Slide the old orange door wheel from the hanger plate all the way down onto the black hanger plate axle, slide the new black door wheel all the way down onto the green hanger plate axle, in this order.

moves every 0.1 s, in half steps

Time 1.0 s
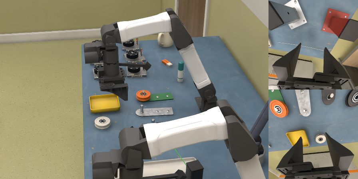C532 R485718581500600498512498401075 L503720436499600502513502401075

hold
R497502516500498510500
R491506538499494524500
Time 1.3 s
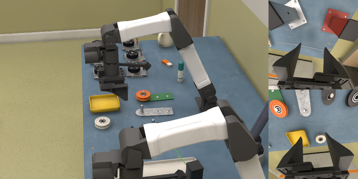C532 R485718581500600498512498401075 L503720436499600502513502401075

R501516568497490534500
R514522596496488544500
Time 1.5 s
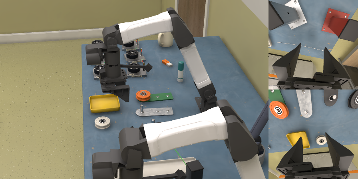C532 R487721584499600498512498401075 L503720436499600502513502401075

R522524613496488550500
R532530617496488550500
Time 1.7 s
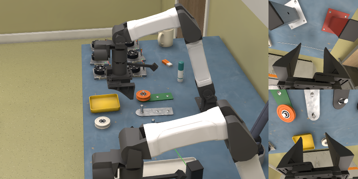C532 R491723593492600497512498401075 L503720436499600502513502401075

R534534607498488544500
R534534593497488538500
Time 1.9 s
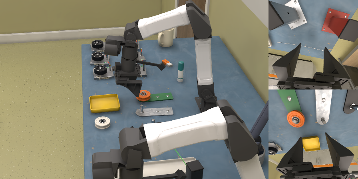C532 R496726602484599497512499401075 L503720436499600502513502401075

R527526573499490532500
R522518555499494526500
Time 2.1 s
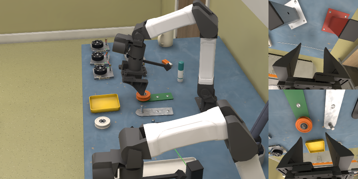C532 R500729608480598497511499401075 L503720436499600502513502401075

R511510536499494520500
R501502520
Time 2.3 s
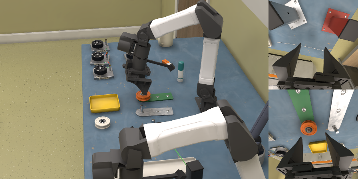C532 R503731612477597497511500401075 L503720436499600502513502401075

hold
hold
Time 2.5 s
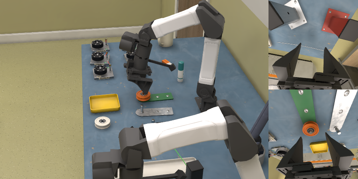C532 R503731613475597497512500401075 L503720436499600502513502401075

hold
hold
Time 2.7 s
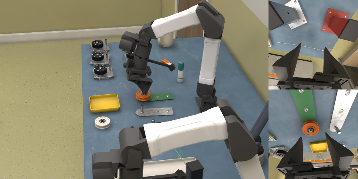C532 R503731613475597497513500401075 L503720436499600502513502401075

hold
R494500500
R488522504496496508500
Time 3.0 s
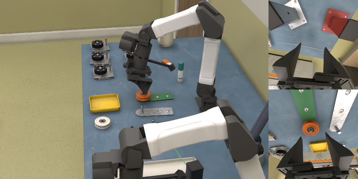C532 R503731613474597497513500401075 L503720436499600502513502401075

R484546511494496510500
R486562513
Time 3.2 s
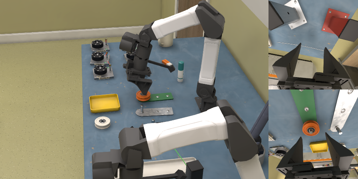C532 R502733614473596496513500401075 L503720436499600502513502401075

R492570510494498506500
R498566504494498502500
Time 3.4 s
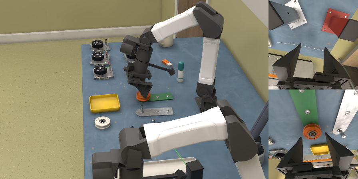C532 R503738615473596495512499401075 L503720436499600502513502401075

R500556500494498500500
R500538498
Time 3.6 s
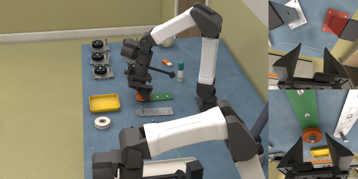C532 R503741614474596495512498401075 L503720436499600502513502401075

hold
R496520498
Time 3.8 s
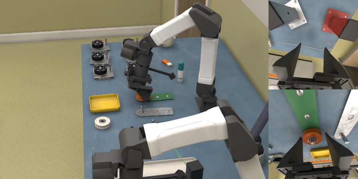C532 R503742614473596495512498401075 L503720436499600502513502401075

R496516498496496502497
hold
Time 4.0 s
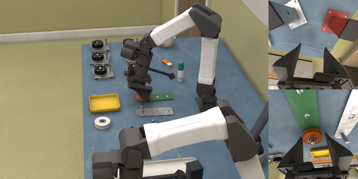C532 R503742615473596495512498401072 L503720436499600502513502401075

R500516498496496500497
R502516498496498500497
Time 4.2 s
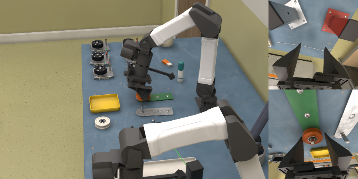C532 R502742615472596495513498401069 L503720436499600502513502401075

R502516498496498500497
R502516498496498500497
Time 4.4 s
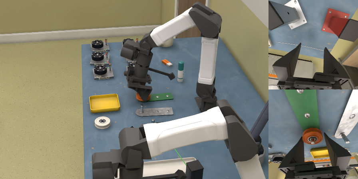C532 R502742615472596495513498401066 L503720436499600502513502401075

R502516498496498500497
R502514498496498500497
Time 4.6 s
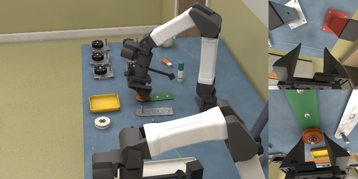C532 R502742615472596495513498401063 L503720436499600502513502401075

R502514498496498498497
R504514496496498498497
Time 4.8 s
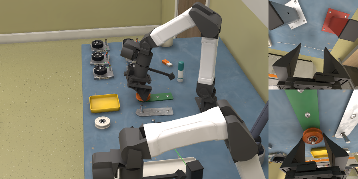C532 R502742615472596495513499401060 L503720436499600502513502401075

R504514496496498498497
hold
R506514494494498498497
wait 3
R498482496498498502500
R494454498500498506500
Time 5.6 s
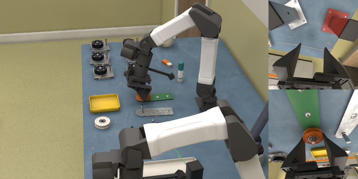C532 R502742615471596495513499401059 L503720436499600502513502401075

R494440498
R494432498
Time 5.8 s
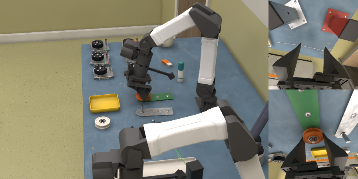C532 R502741615472596495513499401059 L503720436499600502513502401075

R498432498
R502440496498500504500
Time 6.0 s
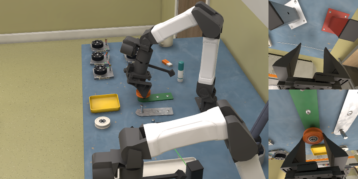C532 R502737615471596495513499401059 L503720436499600502513502401075

R506440496498502500500
R510436488498504498500
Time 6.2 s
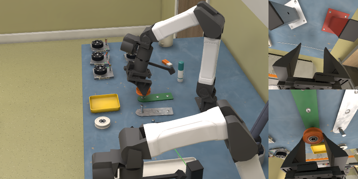C532 R502735615471596495513499401059 L503720436499600502513502401075

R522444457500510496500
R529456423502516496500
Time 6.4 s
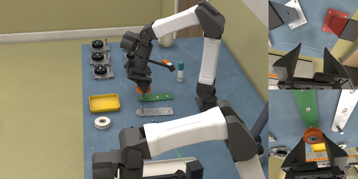C532 R502732614472596495512498401059 L503720436499600502513502401075

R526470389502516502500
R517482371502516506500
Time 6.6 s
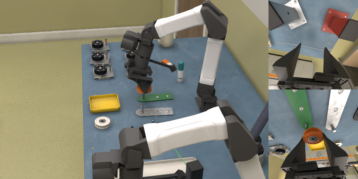C532 R503728607471595495513499401059 L503720436499600502513502401075

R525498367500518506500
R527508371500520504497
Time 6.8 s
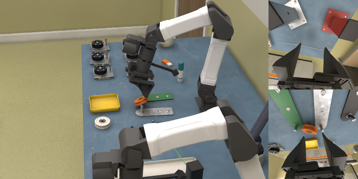C532 R504727596470595494513498401056 L503720436499600502513502401075

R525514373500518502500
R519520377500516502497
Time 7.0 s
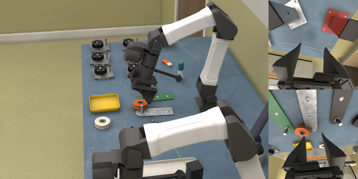C532 R507729585471596494513498401053 L503720436499600502513502401075

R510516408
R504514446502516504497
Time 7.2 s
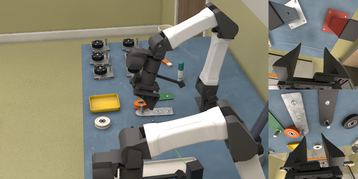C532 R509729576471595493514497401050 L503720436499600502513502401075

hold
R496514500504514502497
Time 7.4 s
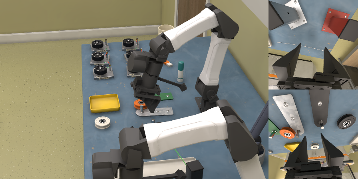C532 R509729573470595493511496401047 L503720436499600502513502401075

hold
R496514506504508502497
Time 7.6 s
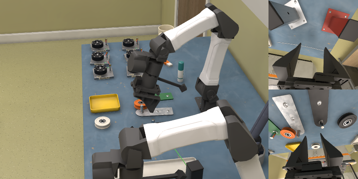C532 R509729573470595494509497400044 L503720436499600502513502401075

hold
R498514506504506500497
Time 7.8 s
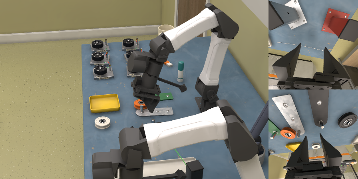C532 R509729573469595494509497400041 L503720436499600502513502401075

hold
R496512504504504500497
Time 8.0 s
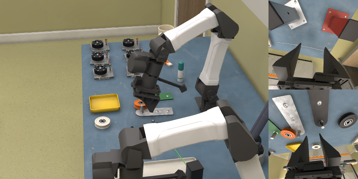C532 R509729573469595494508497400038 L503720436499600502513502401075

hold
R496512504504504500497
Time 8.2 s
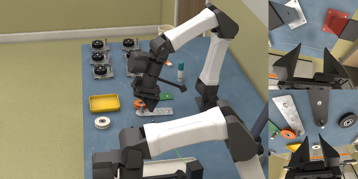C532 R509729573469595494508497400035 L503720436499600502513502401075

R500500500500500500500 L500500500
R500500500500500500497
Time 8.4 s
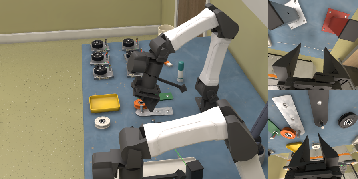C532 R509729573470595494508497400032 L503720436499600502513502401075

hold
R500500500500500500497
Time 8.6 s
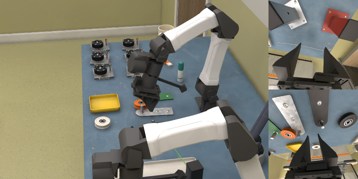C532 R509729573470595494508497400029 L503720436499600502513502401075

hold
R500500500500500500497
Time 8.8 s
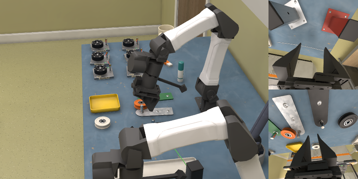C532 R509729573470595494508497400026 L503720436499600502513502401075

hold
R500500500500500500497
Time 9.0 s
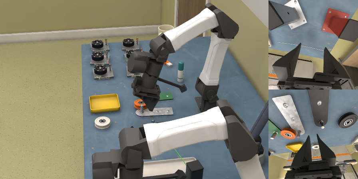C532 R509729573470595494508497400023 L503720436499600502513502401075

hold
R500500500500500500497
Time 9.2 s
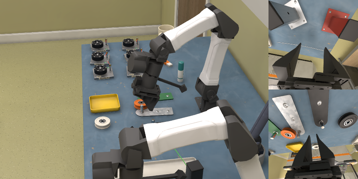C532 R509729573470595494508497400020 L503720436499600502513502401075

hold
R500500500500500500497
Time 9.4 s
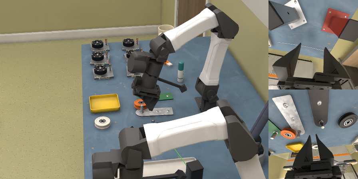C532 R509729573470595494508497400017 L503720436499600502513502401075

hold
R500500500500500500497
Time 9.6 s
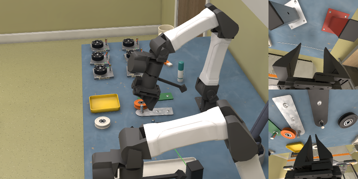C532 R509729573470595494508497400014 L503720436499600502513502401075

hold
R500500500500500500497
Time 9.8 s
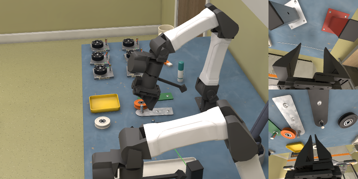C532 R509729573470595494508497400011 L503720436499600502513502401075

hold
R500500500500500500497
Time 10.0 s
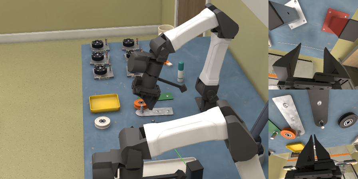C532 R509729573470595494508497400007 L503720436499600502513502401075

hold
R500500500500500500540
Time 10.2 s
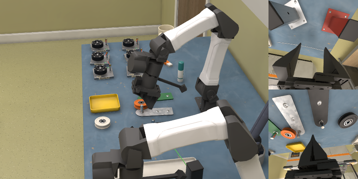C532 R509729573470595494508497400000 L503720436499600502513502401075

R498500502500492502540
R496498506498480504540
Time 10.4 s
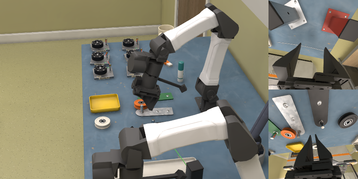C532 R509729573470595494508497400024 L503720436499600502513502401075

R492498510496470504540
R490498512494460506533
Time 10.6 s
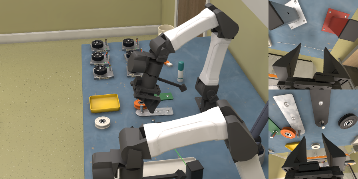C532 R509729574470595494512497401063 L503720436499600502513502401075

R489504518492454504500
R487510523492450504500
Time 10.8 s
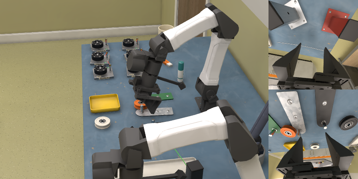C532 R508729576470595491520497402075 L503720436499600502513502401075

R487508529492446502500
R487500531494444502500
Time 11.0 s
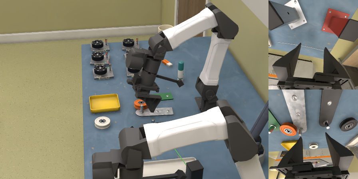C532 R507729578471595487529496404075 L503720436499600502513502401075

R489498530494442502500
R489500530494440502500
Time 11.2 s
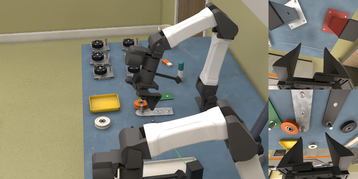C532 R506729581471594484539496408075 L503720436499600502513502401075

R489500530494440502500
R489502530494440502500
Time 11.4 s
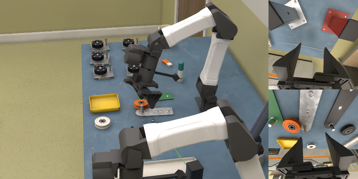C532 R506730584473594480549496413075 L503720436499600502513502401075

R489498528494440502500
R487496529494440502500
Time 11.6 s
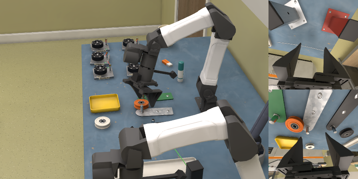C532 R505730586475594477558496419075 L503720436499600502513502401075

R489496528494440502500
R489496530492440502500
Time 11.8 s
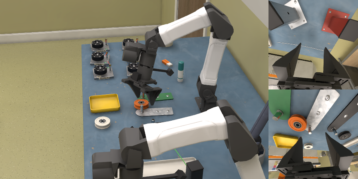C532 R504730589477594474567496426075 L503720436499600502513502401075

R491498530492440502500
R491500530492440502500
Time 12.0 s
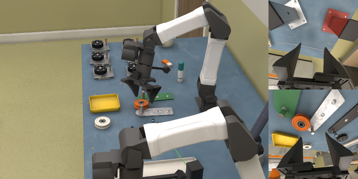C532 R503730592480594471575496434075 L503720436499600502513502401075

R491500528492442504500
R491498528492444504500
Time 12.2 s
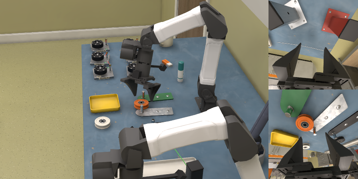C532 R503731595483593468582496444075 L503720436499600502513502401075

R489498528492454502500
R487500529
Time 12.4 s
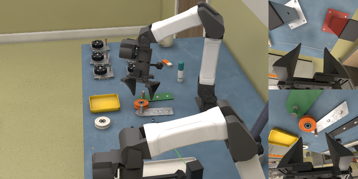C532 R502731597486593466588496452075 L503720436499600502513502401075

R489500520494476500500
R492500510
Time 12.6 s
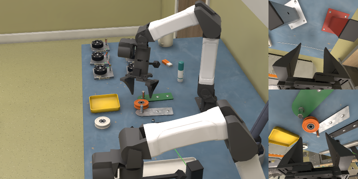C532 R501731600487593465590496457075 L503720436499600502513502401075

hold
hold
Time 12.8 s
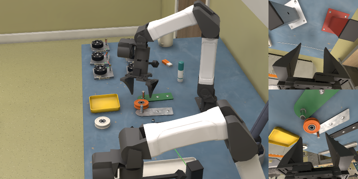C532 R501732600488593465592496460075 L503720436499600502513502401075

hold
hold
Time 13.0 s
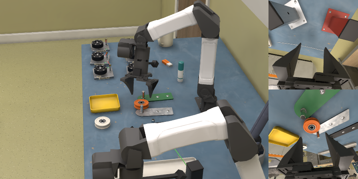C532 R501732600489593465592496461075 L503720436499600502513502401075

hold
R492524512500496500500
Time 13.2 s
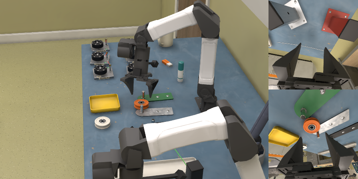C532 R501732600489593465592497461075 L503720436499600502513502401075

R491552522506496500500
R491570518506494500500
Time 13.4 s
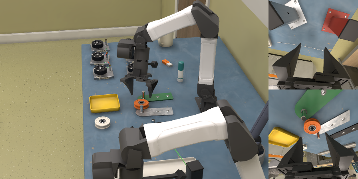C532 R501733601489593465592496462075 L503720436499600502513502401075

R492580510506494498500
R500574504506496496500
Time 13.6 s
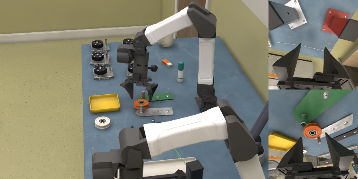C532 R501739601491593465592494462075 L503720436499600502513502401075

R502560502504500496500
R502544502504502498500
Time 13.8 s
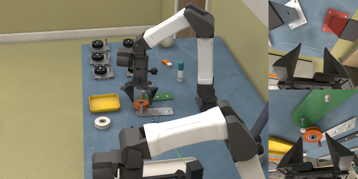C532 R501742601492593465593494463075 L503720436499600502513502401075

hold
hold
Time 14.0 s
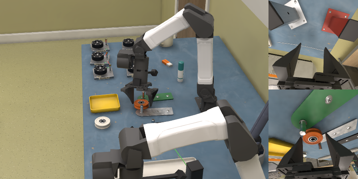C532 R502743601492593465593494463075 L503720436499600502513502401075

R500518504504502498497
hold
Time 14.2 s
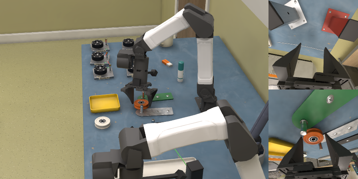C532 R501743601491593465593495462072 L503720436499600502513502401075

R504516502504502496497
hold
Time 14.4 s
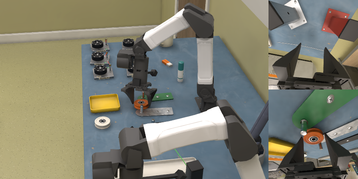C532 R501743601491593465593495462069 L503720436499600502513502401075

R506516502504502496497
hold
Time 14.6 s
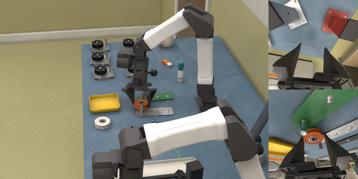C532 R501743601491593465592495462066 L503720436499600502513502401075

R506516502504502496497
hold
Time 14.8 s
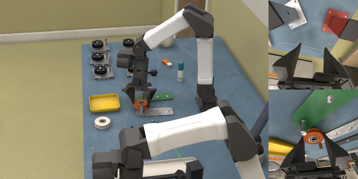C532 R501744601491593465592495462063 L503720436499600502513502401075

R506516502504502496497
hold
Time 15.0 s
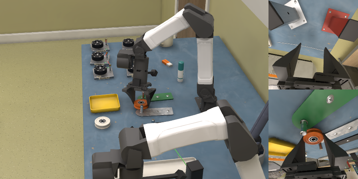C532 R501744601491593465592495462060 L503720436499600502513502401075

R504516502504500496497
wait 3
R510476502502500494500
R514438499
R514406501504502494500
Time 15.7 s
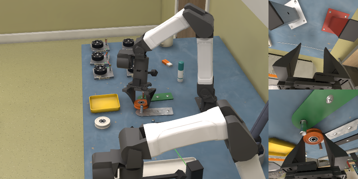C532 R502743601492593465592493462060 L503720436499600502513502401075

R506382500506506500500
R503392476510510508500
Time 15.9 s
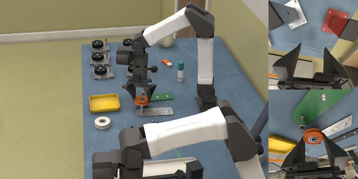C532 R501737601493593465592493462060 L503720436499600502513502401075

R512418444510514510500
R526448405510514506500
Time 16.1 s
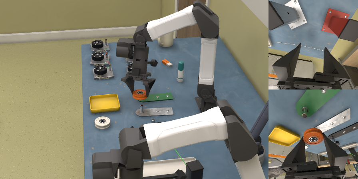C532 R500729598488594467592498461060 L503720436499600502513502401075

R536470385510514504500
R545490378508514502500
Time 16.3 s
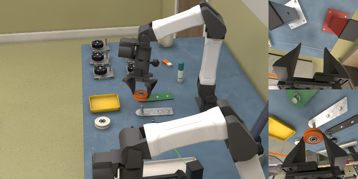C532 R502726589487594468593500462060 L503720436499600502513502401075

R542506382508514504500
R530520395508514504500
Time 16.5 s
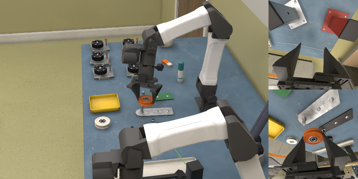C532 R507726579489594469593499463060 L503720436499600502513502401075

R519532409508512504500
R511534432506510504500
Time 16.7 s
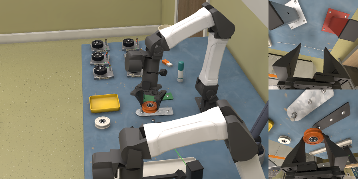C532 R510728571490595470593499464060 L503720436499600502513502401075

R506532452506508504500
R501526474
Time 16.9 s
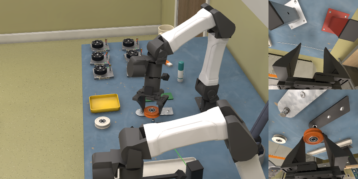C532 R511730566489595471593499464060 L503720436499600502513502401075

R498520488504506502500
R494516496504506502500
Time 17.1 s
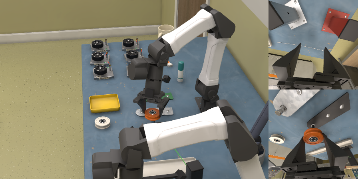C532 R512731565489595471593500463060 L503720436499600502513502401075

R494514500
hold
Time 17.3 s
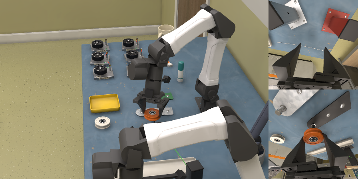C532 R512731564488595471593500463060 L503720436499600502513502401075

hold
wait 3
R504524502504502498500
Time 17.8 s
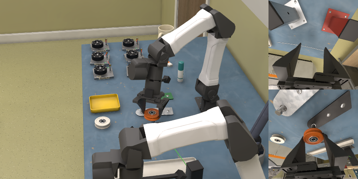C532 R511731564488595471593500462060 L503720436499600502513502401075

R508532502504500494500
R508534502
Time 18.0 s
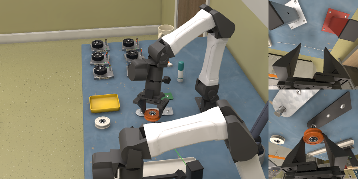C532 R512732565489595472593499462060 L503720436499600502513502401075

hold
hold
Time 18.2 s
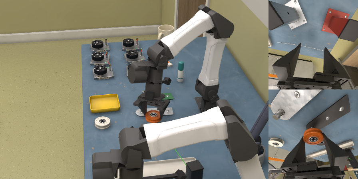C532 R513733565491596473593498462060 L503720436499600502513502401075

hold
R498512498
hold
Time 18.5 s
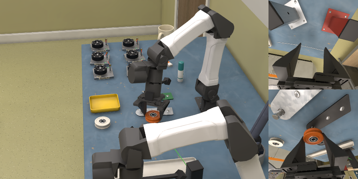C532 R513733565491596472593498462060 L503720436499600502513502401075

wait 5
R498512496
R496510494502498502500
R496512494
R496512494502498500500
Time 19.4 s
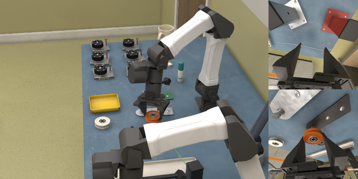C532 R513733565491596472593498463060 L503720436499600502513502401075

R496516496
R496520496504500498500
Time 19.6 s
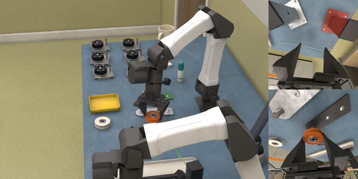C532 R513734564491596472593498463060 L503720436499600502513502401075

R496520496504500496500
R496522498504500496500
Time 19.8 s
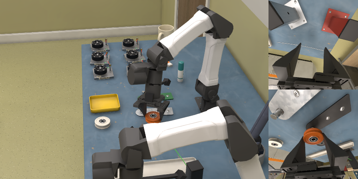C532 R513735564492596473593497463060 L503720436499600502513502401075

R496518498504500496500
hold
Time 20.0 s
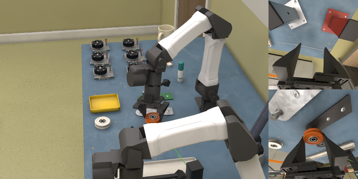C532 R513736564493596474593497463060 L503720436499600502513502401075

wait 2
R494512496498500506500
R494518496496500510500
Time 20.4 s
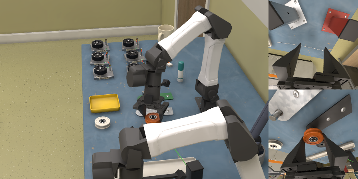C532 R513736564493596474593496463060 L503720436499600502513502401075

R500536496498500506500
R508554498500500500500
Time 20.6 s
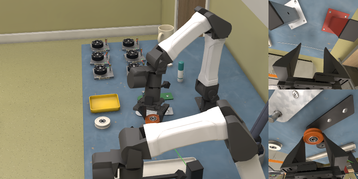C532 R513738564492596473593497463060 L503720436499600502513502401075

R514556499504500496500
R520554501506500492500
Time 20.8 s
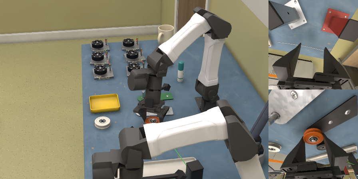C532 R513741564492596473593498463060 L503720436499600502513502401075

R520546501506500490500
hold
hold
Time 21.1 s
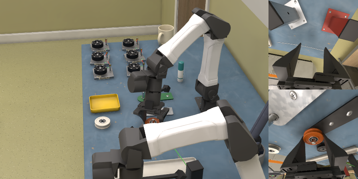C532 R513742564492596473593498463060 L503720436499600502513502401075

R508516498502500496506
R500502496500500502515
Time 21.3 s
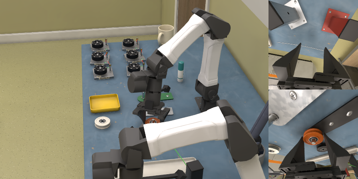C532 R513742564492596474593497463074 L503720436499600502513502401075

R498498494
R496496494498500504500
R496496494
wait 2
R502468502500500500500
R508440508502500498500
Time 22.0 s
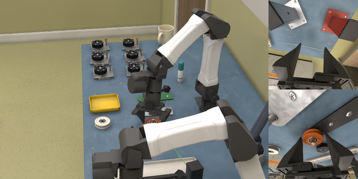C532 R513742564492596474593497463075 L503720436499600502513502401075

R506420510502508500500
R498406506502518504500
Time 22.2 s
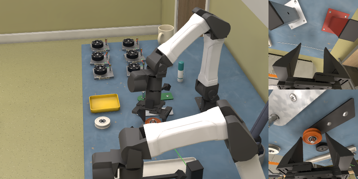C532 R513739565494596474593496463075 L503720436499600502513502401075

R498416494502532506500
R499436482502546502500
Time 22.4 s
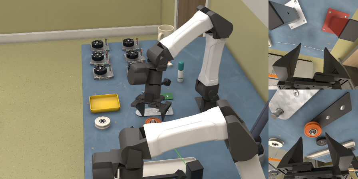C532 R512733564490596473592498460075 L503720436499600502513502401075

R495464468502554502500
R486482456500558502500
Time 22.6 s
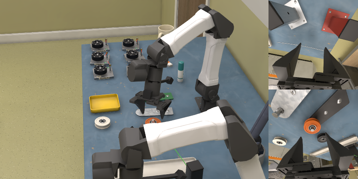C532 R512730562488596474587498451075 L503720436499600502513502401075

R482492453500560504500
R478500453500562504500
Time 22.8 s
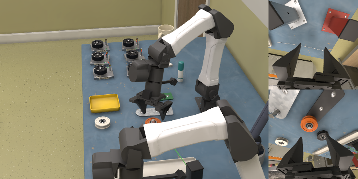C532 R513729559486596476581498442075 L503720436499600502513502401075

R474504451498562504500
R474502451498562506500
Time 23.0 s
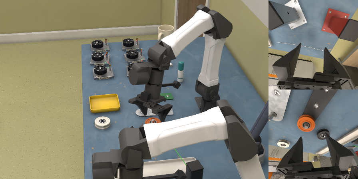C532 R513730557484596479574497432075 L503720436499600502513502401075

R472502449498564506500
R474502447498562506500
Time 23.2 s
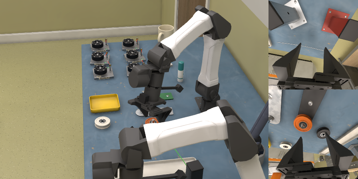C532 R513730554482596481565497424075 L503720436499600502513502401075

R476502447498562506500
R476504449498562506500
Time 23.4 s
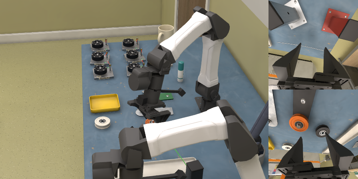C532 R512731551480597483555497417075 L503720436499600502513502401075

R476504451496562506500
R478506451498562506500
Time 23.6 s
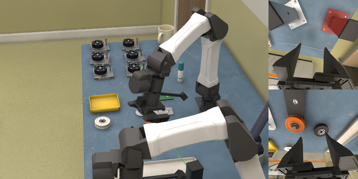C532 R512732548479597486544497410075 L503720436499600502513502401075

R484506457500562504500
R492508460504558502500
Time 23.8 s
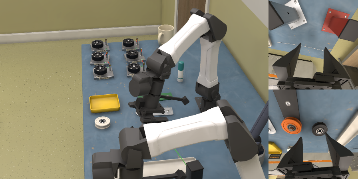C532 R512732546477597489533497406075 L503720436499600502513502401075

R497506462506548500500
R499506464506536500500
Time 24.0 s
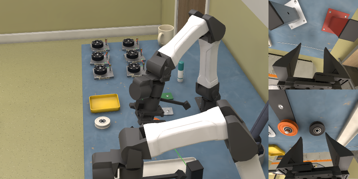C532 R512733543476597491522497403075 L503720436499600502513502401075

R499504474
R499502486
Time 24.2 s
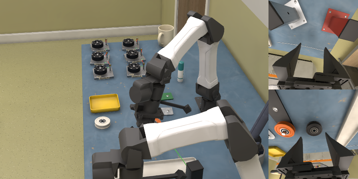C532 R512733540476597493517497401075 L503720436499600502513502401075

hold
hold
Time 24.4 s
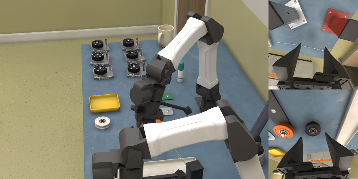C532 R513734539476597493514497401075 L503720436499600502513502401075

hold
hold
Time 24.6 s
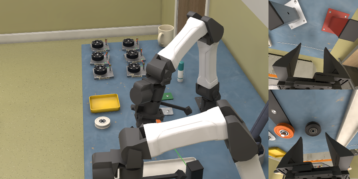C532 R513734539476597494513497401075 L503720436499600502513502401075

hold
R486522497500506504500
R478544493496508506500
R476560495496508508500
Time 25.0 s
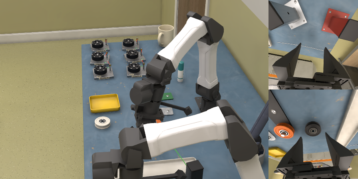C532 R512734539475597493513496401075 L503720436499600502513502401075

R480572501498508506500
R490570508502506502500
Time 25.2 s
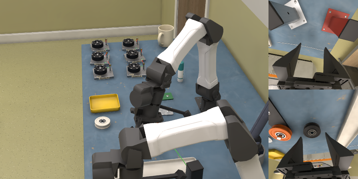C532 R511738539475596493512496401075 L503720436499600502513502401075

R490558510504506502500
R490542508
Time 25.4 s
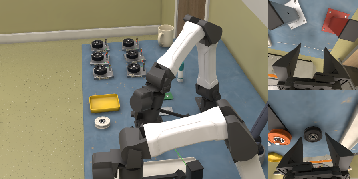C532 R512742539475597493512496401075 L503720436499600502513502401075

hold
hold
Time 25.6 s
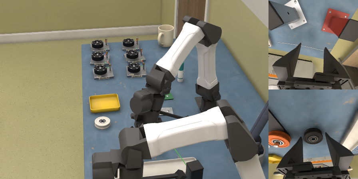C532 R512743539475597493512496401075 L503720436499600502513502401075

R490520506502506502497
hold
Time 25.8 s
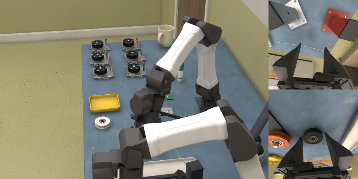C532 R511743539474596493512496401072 L503720436499600502513502401075

R492518508504506502497
hold
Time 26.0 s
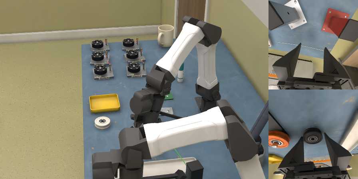C532 R511743539474596493512496401069 L503720436499600502513502401075

R494518510504506500497
hold
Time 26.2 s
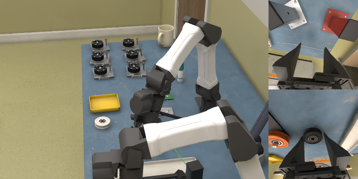C532 R511743539474596493512496401066 L503720436499600502513502401075

R494518510504506500497
hold
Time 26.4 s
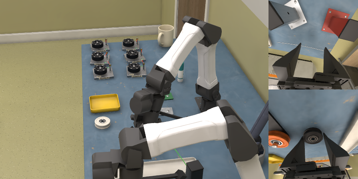C532 R511743539474596493512496401063 L503720436499600502513502401075

R494518510504506500497
hold
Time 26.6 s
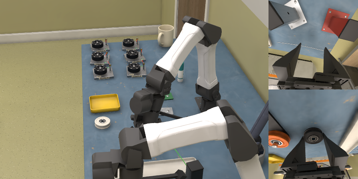C532 R511743539474596493512496401060 L503720436499600502513502401075

R496518508504506500497
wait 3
R499474514504504500500
R501430518506502498500
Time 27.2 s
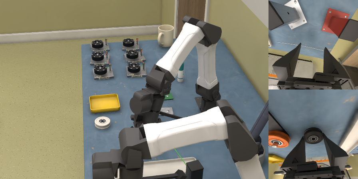C532 R511743539474596493512496401059 L503720436499600502513502401075

R501394520506498500500
R497368524502492502500
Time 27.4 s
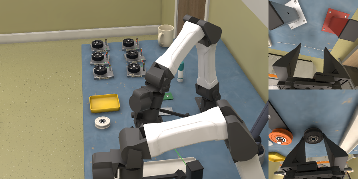C532 R512738540476597495512498401059 L503720436499600502513502401075

R496384552498488504500
R502420594496486500500
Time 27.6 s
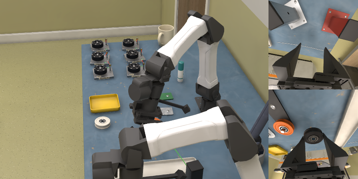C532 R509729541473596492514496401059 L503720436499600502513502401075

R501460628498486500500
R495488642498486502500
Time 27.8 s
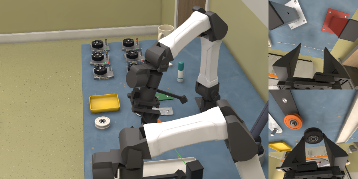C532 R507726551471595492513495401059 L503720436499600502513502401075

R502504648500482502500
R499506640
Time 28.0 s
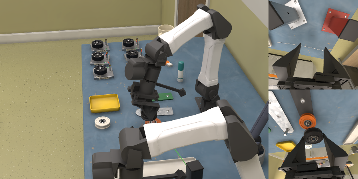C532 R508727563473596493513497401059 L503720436499600502513502401075

R491502638498480506500
R483498637496480510500
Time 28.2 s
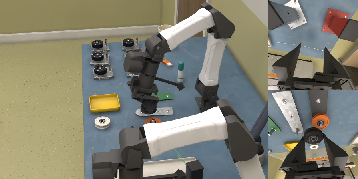C532 R507728574473596494513497401059 L503720436499600502513502401075

R471494637498480512500
R461490640499482514500
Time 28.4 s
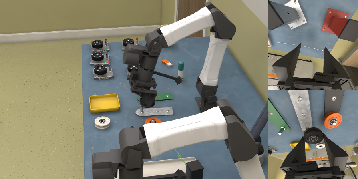C532 R506728586473596494512498401059 L503720436499600502513502401075

R457490640499482514500
R459494640501484514500
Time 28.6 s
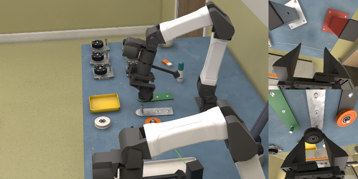C532 R505728597471596495512498401059 L503720436499600502513502401075

R461500628501486514500
R460510608500488512500
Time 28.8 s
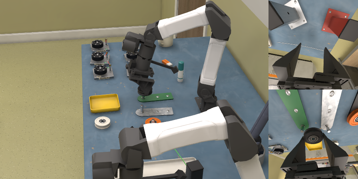C532 R504728607471596496511499401059 L503720436499600502513502401075

R475526575498490508500
R490538544496494504500
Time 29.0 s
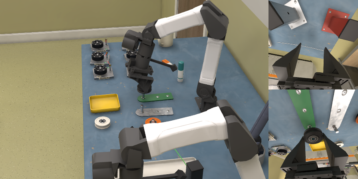C532 R504730613471596496511499401059 L503720436499600502513502401075

R493534520496494502500
R496528506
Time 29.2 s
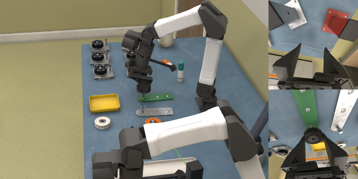C532 R503732615471595496512499401059 L503720436499600502513502401075

hold
hold
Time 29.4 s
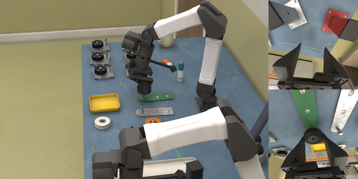C532 R504733614471596495512499401059 L503720436499600502513502401075

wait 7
R492512504498498502500
R488512506498500504500
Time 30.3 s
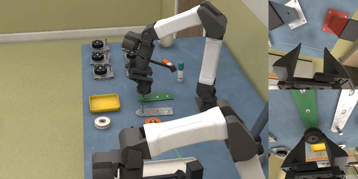C532 R503733615471596495513499401059 L503720436499600502513502401075

R488514508498500502500
R490516508
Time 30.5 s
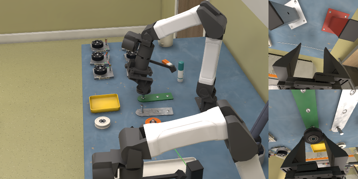C532 R503733615471596495512499401059 L503720436499600502513502401075

R492518506498500500500
R492518504
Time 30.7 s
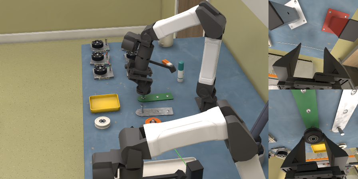C532 R503734615471596495512499401059 L503720436499600502513502401075

R494518502496498498500
R496520502
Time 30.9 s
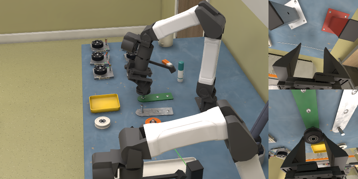C532 R503734615472596495512498401059 L503720436499600502513502401075

hold
hold
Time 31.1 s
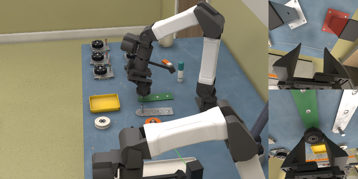C532 R503735615472596495512498401059 L503720436499600502513502401075

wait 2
R500522502500500498500
R502534500504502498500
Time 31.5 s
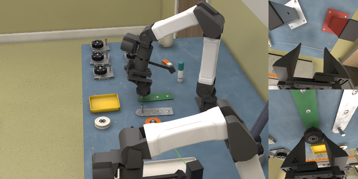C532 R503735615472596495512498401059 L503720436499600502513502401075

R506546498504502496500
R508556496504502494500
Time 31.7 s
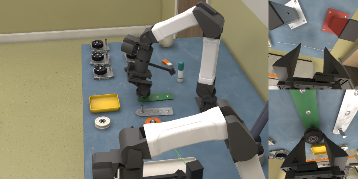C532 R503737615472596495512498401059 L503720436499600502513502401075

R516558495502502490500
R522558493499502486500
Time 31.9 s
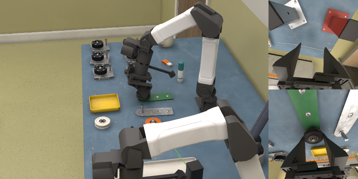C532 R503741615473596495512499401059 L503720436499600502513502401075

R522546493
R522534493
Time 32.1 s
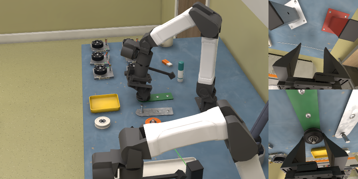C532 R503742615473596495512498401059 L503720436499600502513502401075

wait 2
R510514498500502494507
R498500502500500500516
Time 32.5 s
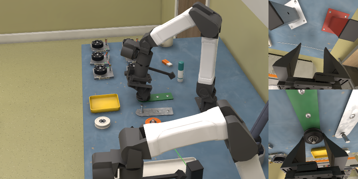C532 R503742615473596495512498401061 L503720436499600502513502401075

R496498502500500502500
R496492502
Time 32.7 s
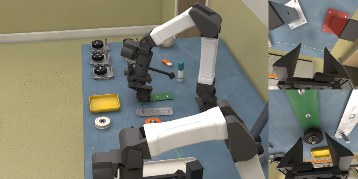C532 R503742615473596495512498401075 L503720436499600502513502401075

R504470500500500498500
R512444498502500496500
R516416501502500494500
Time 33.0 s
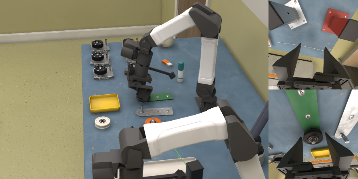C532 R503741615474596494512498401075 L503720436499600502513502401075

R514394509
R512384512504500500500
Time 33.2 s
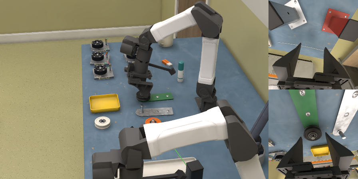C532 R503735615474597495512498401075 L503720436499600502513502401075

R516388511504500500500
R516402511504500502500
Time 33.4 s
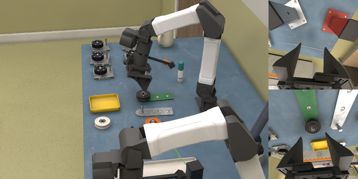C532 R502727616473596495512499401075 L503720436499600502513502401075

R512416510504500502500
R510438508504498502500
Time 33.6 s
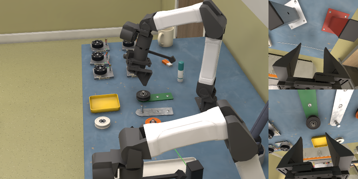C532 R502722616472596496512499401075 L503720436499600502513502401075

hold
hold
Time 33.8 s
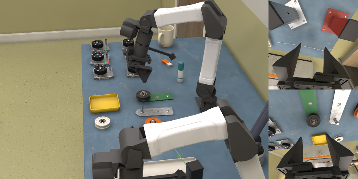C532 R502719616471596496512499401075 L503720436499600502513502401075

hold
hold
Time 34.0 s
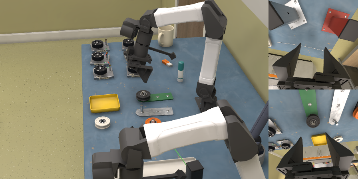C532 R503719616472596496512499401075 L503720436499600502513502401075

hold
hold
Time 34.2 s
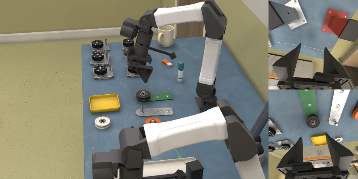C532 R503719616473596495512499401075 L503720436499600502513502401075

hold
hold
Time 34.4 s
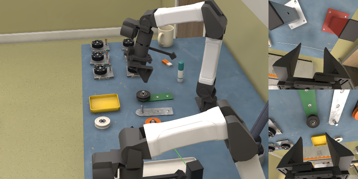C532 R503719616473596495512499401075 L503720436499600502513502401075

hold
hold
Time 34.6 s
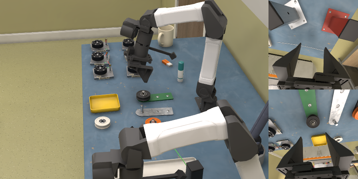C532 R503719616473596495512499401075 L503720436499600502513502401075

hold
hold
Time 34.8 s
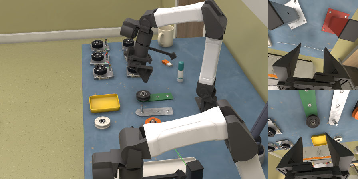C532 R503719616473596495512499401075 L503720436499600502513502401075

done
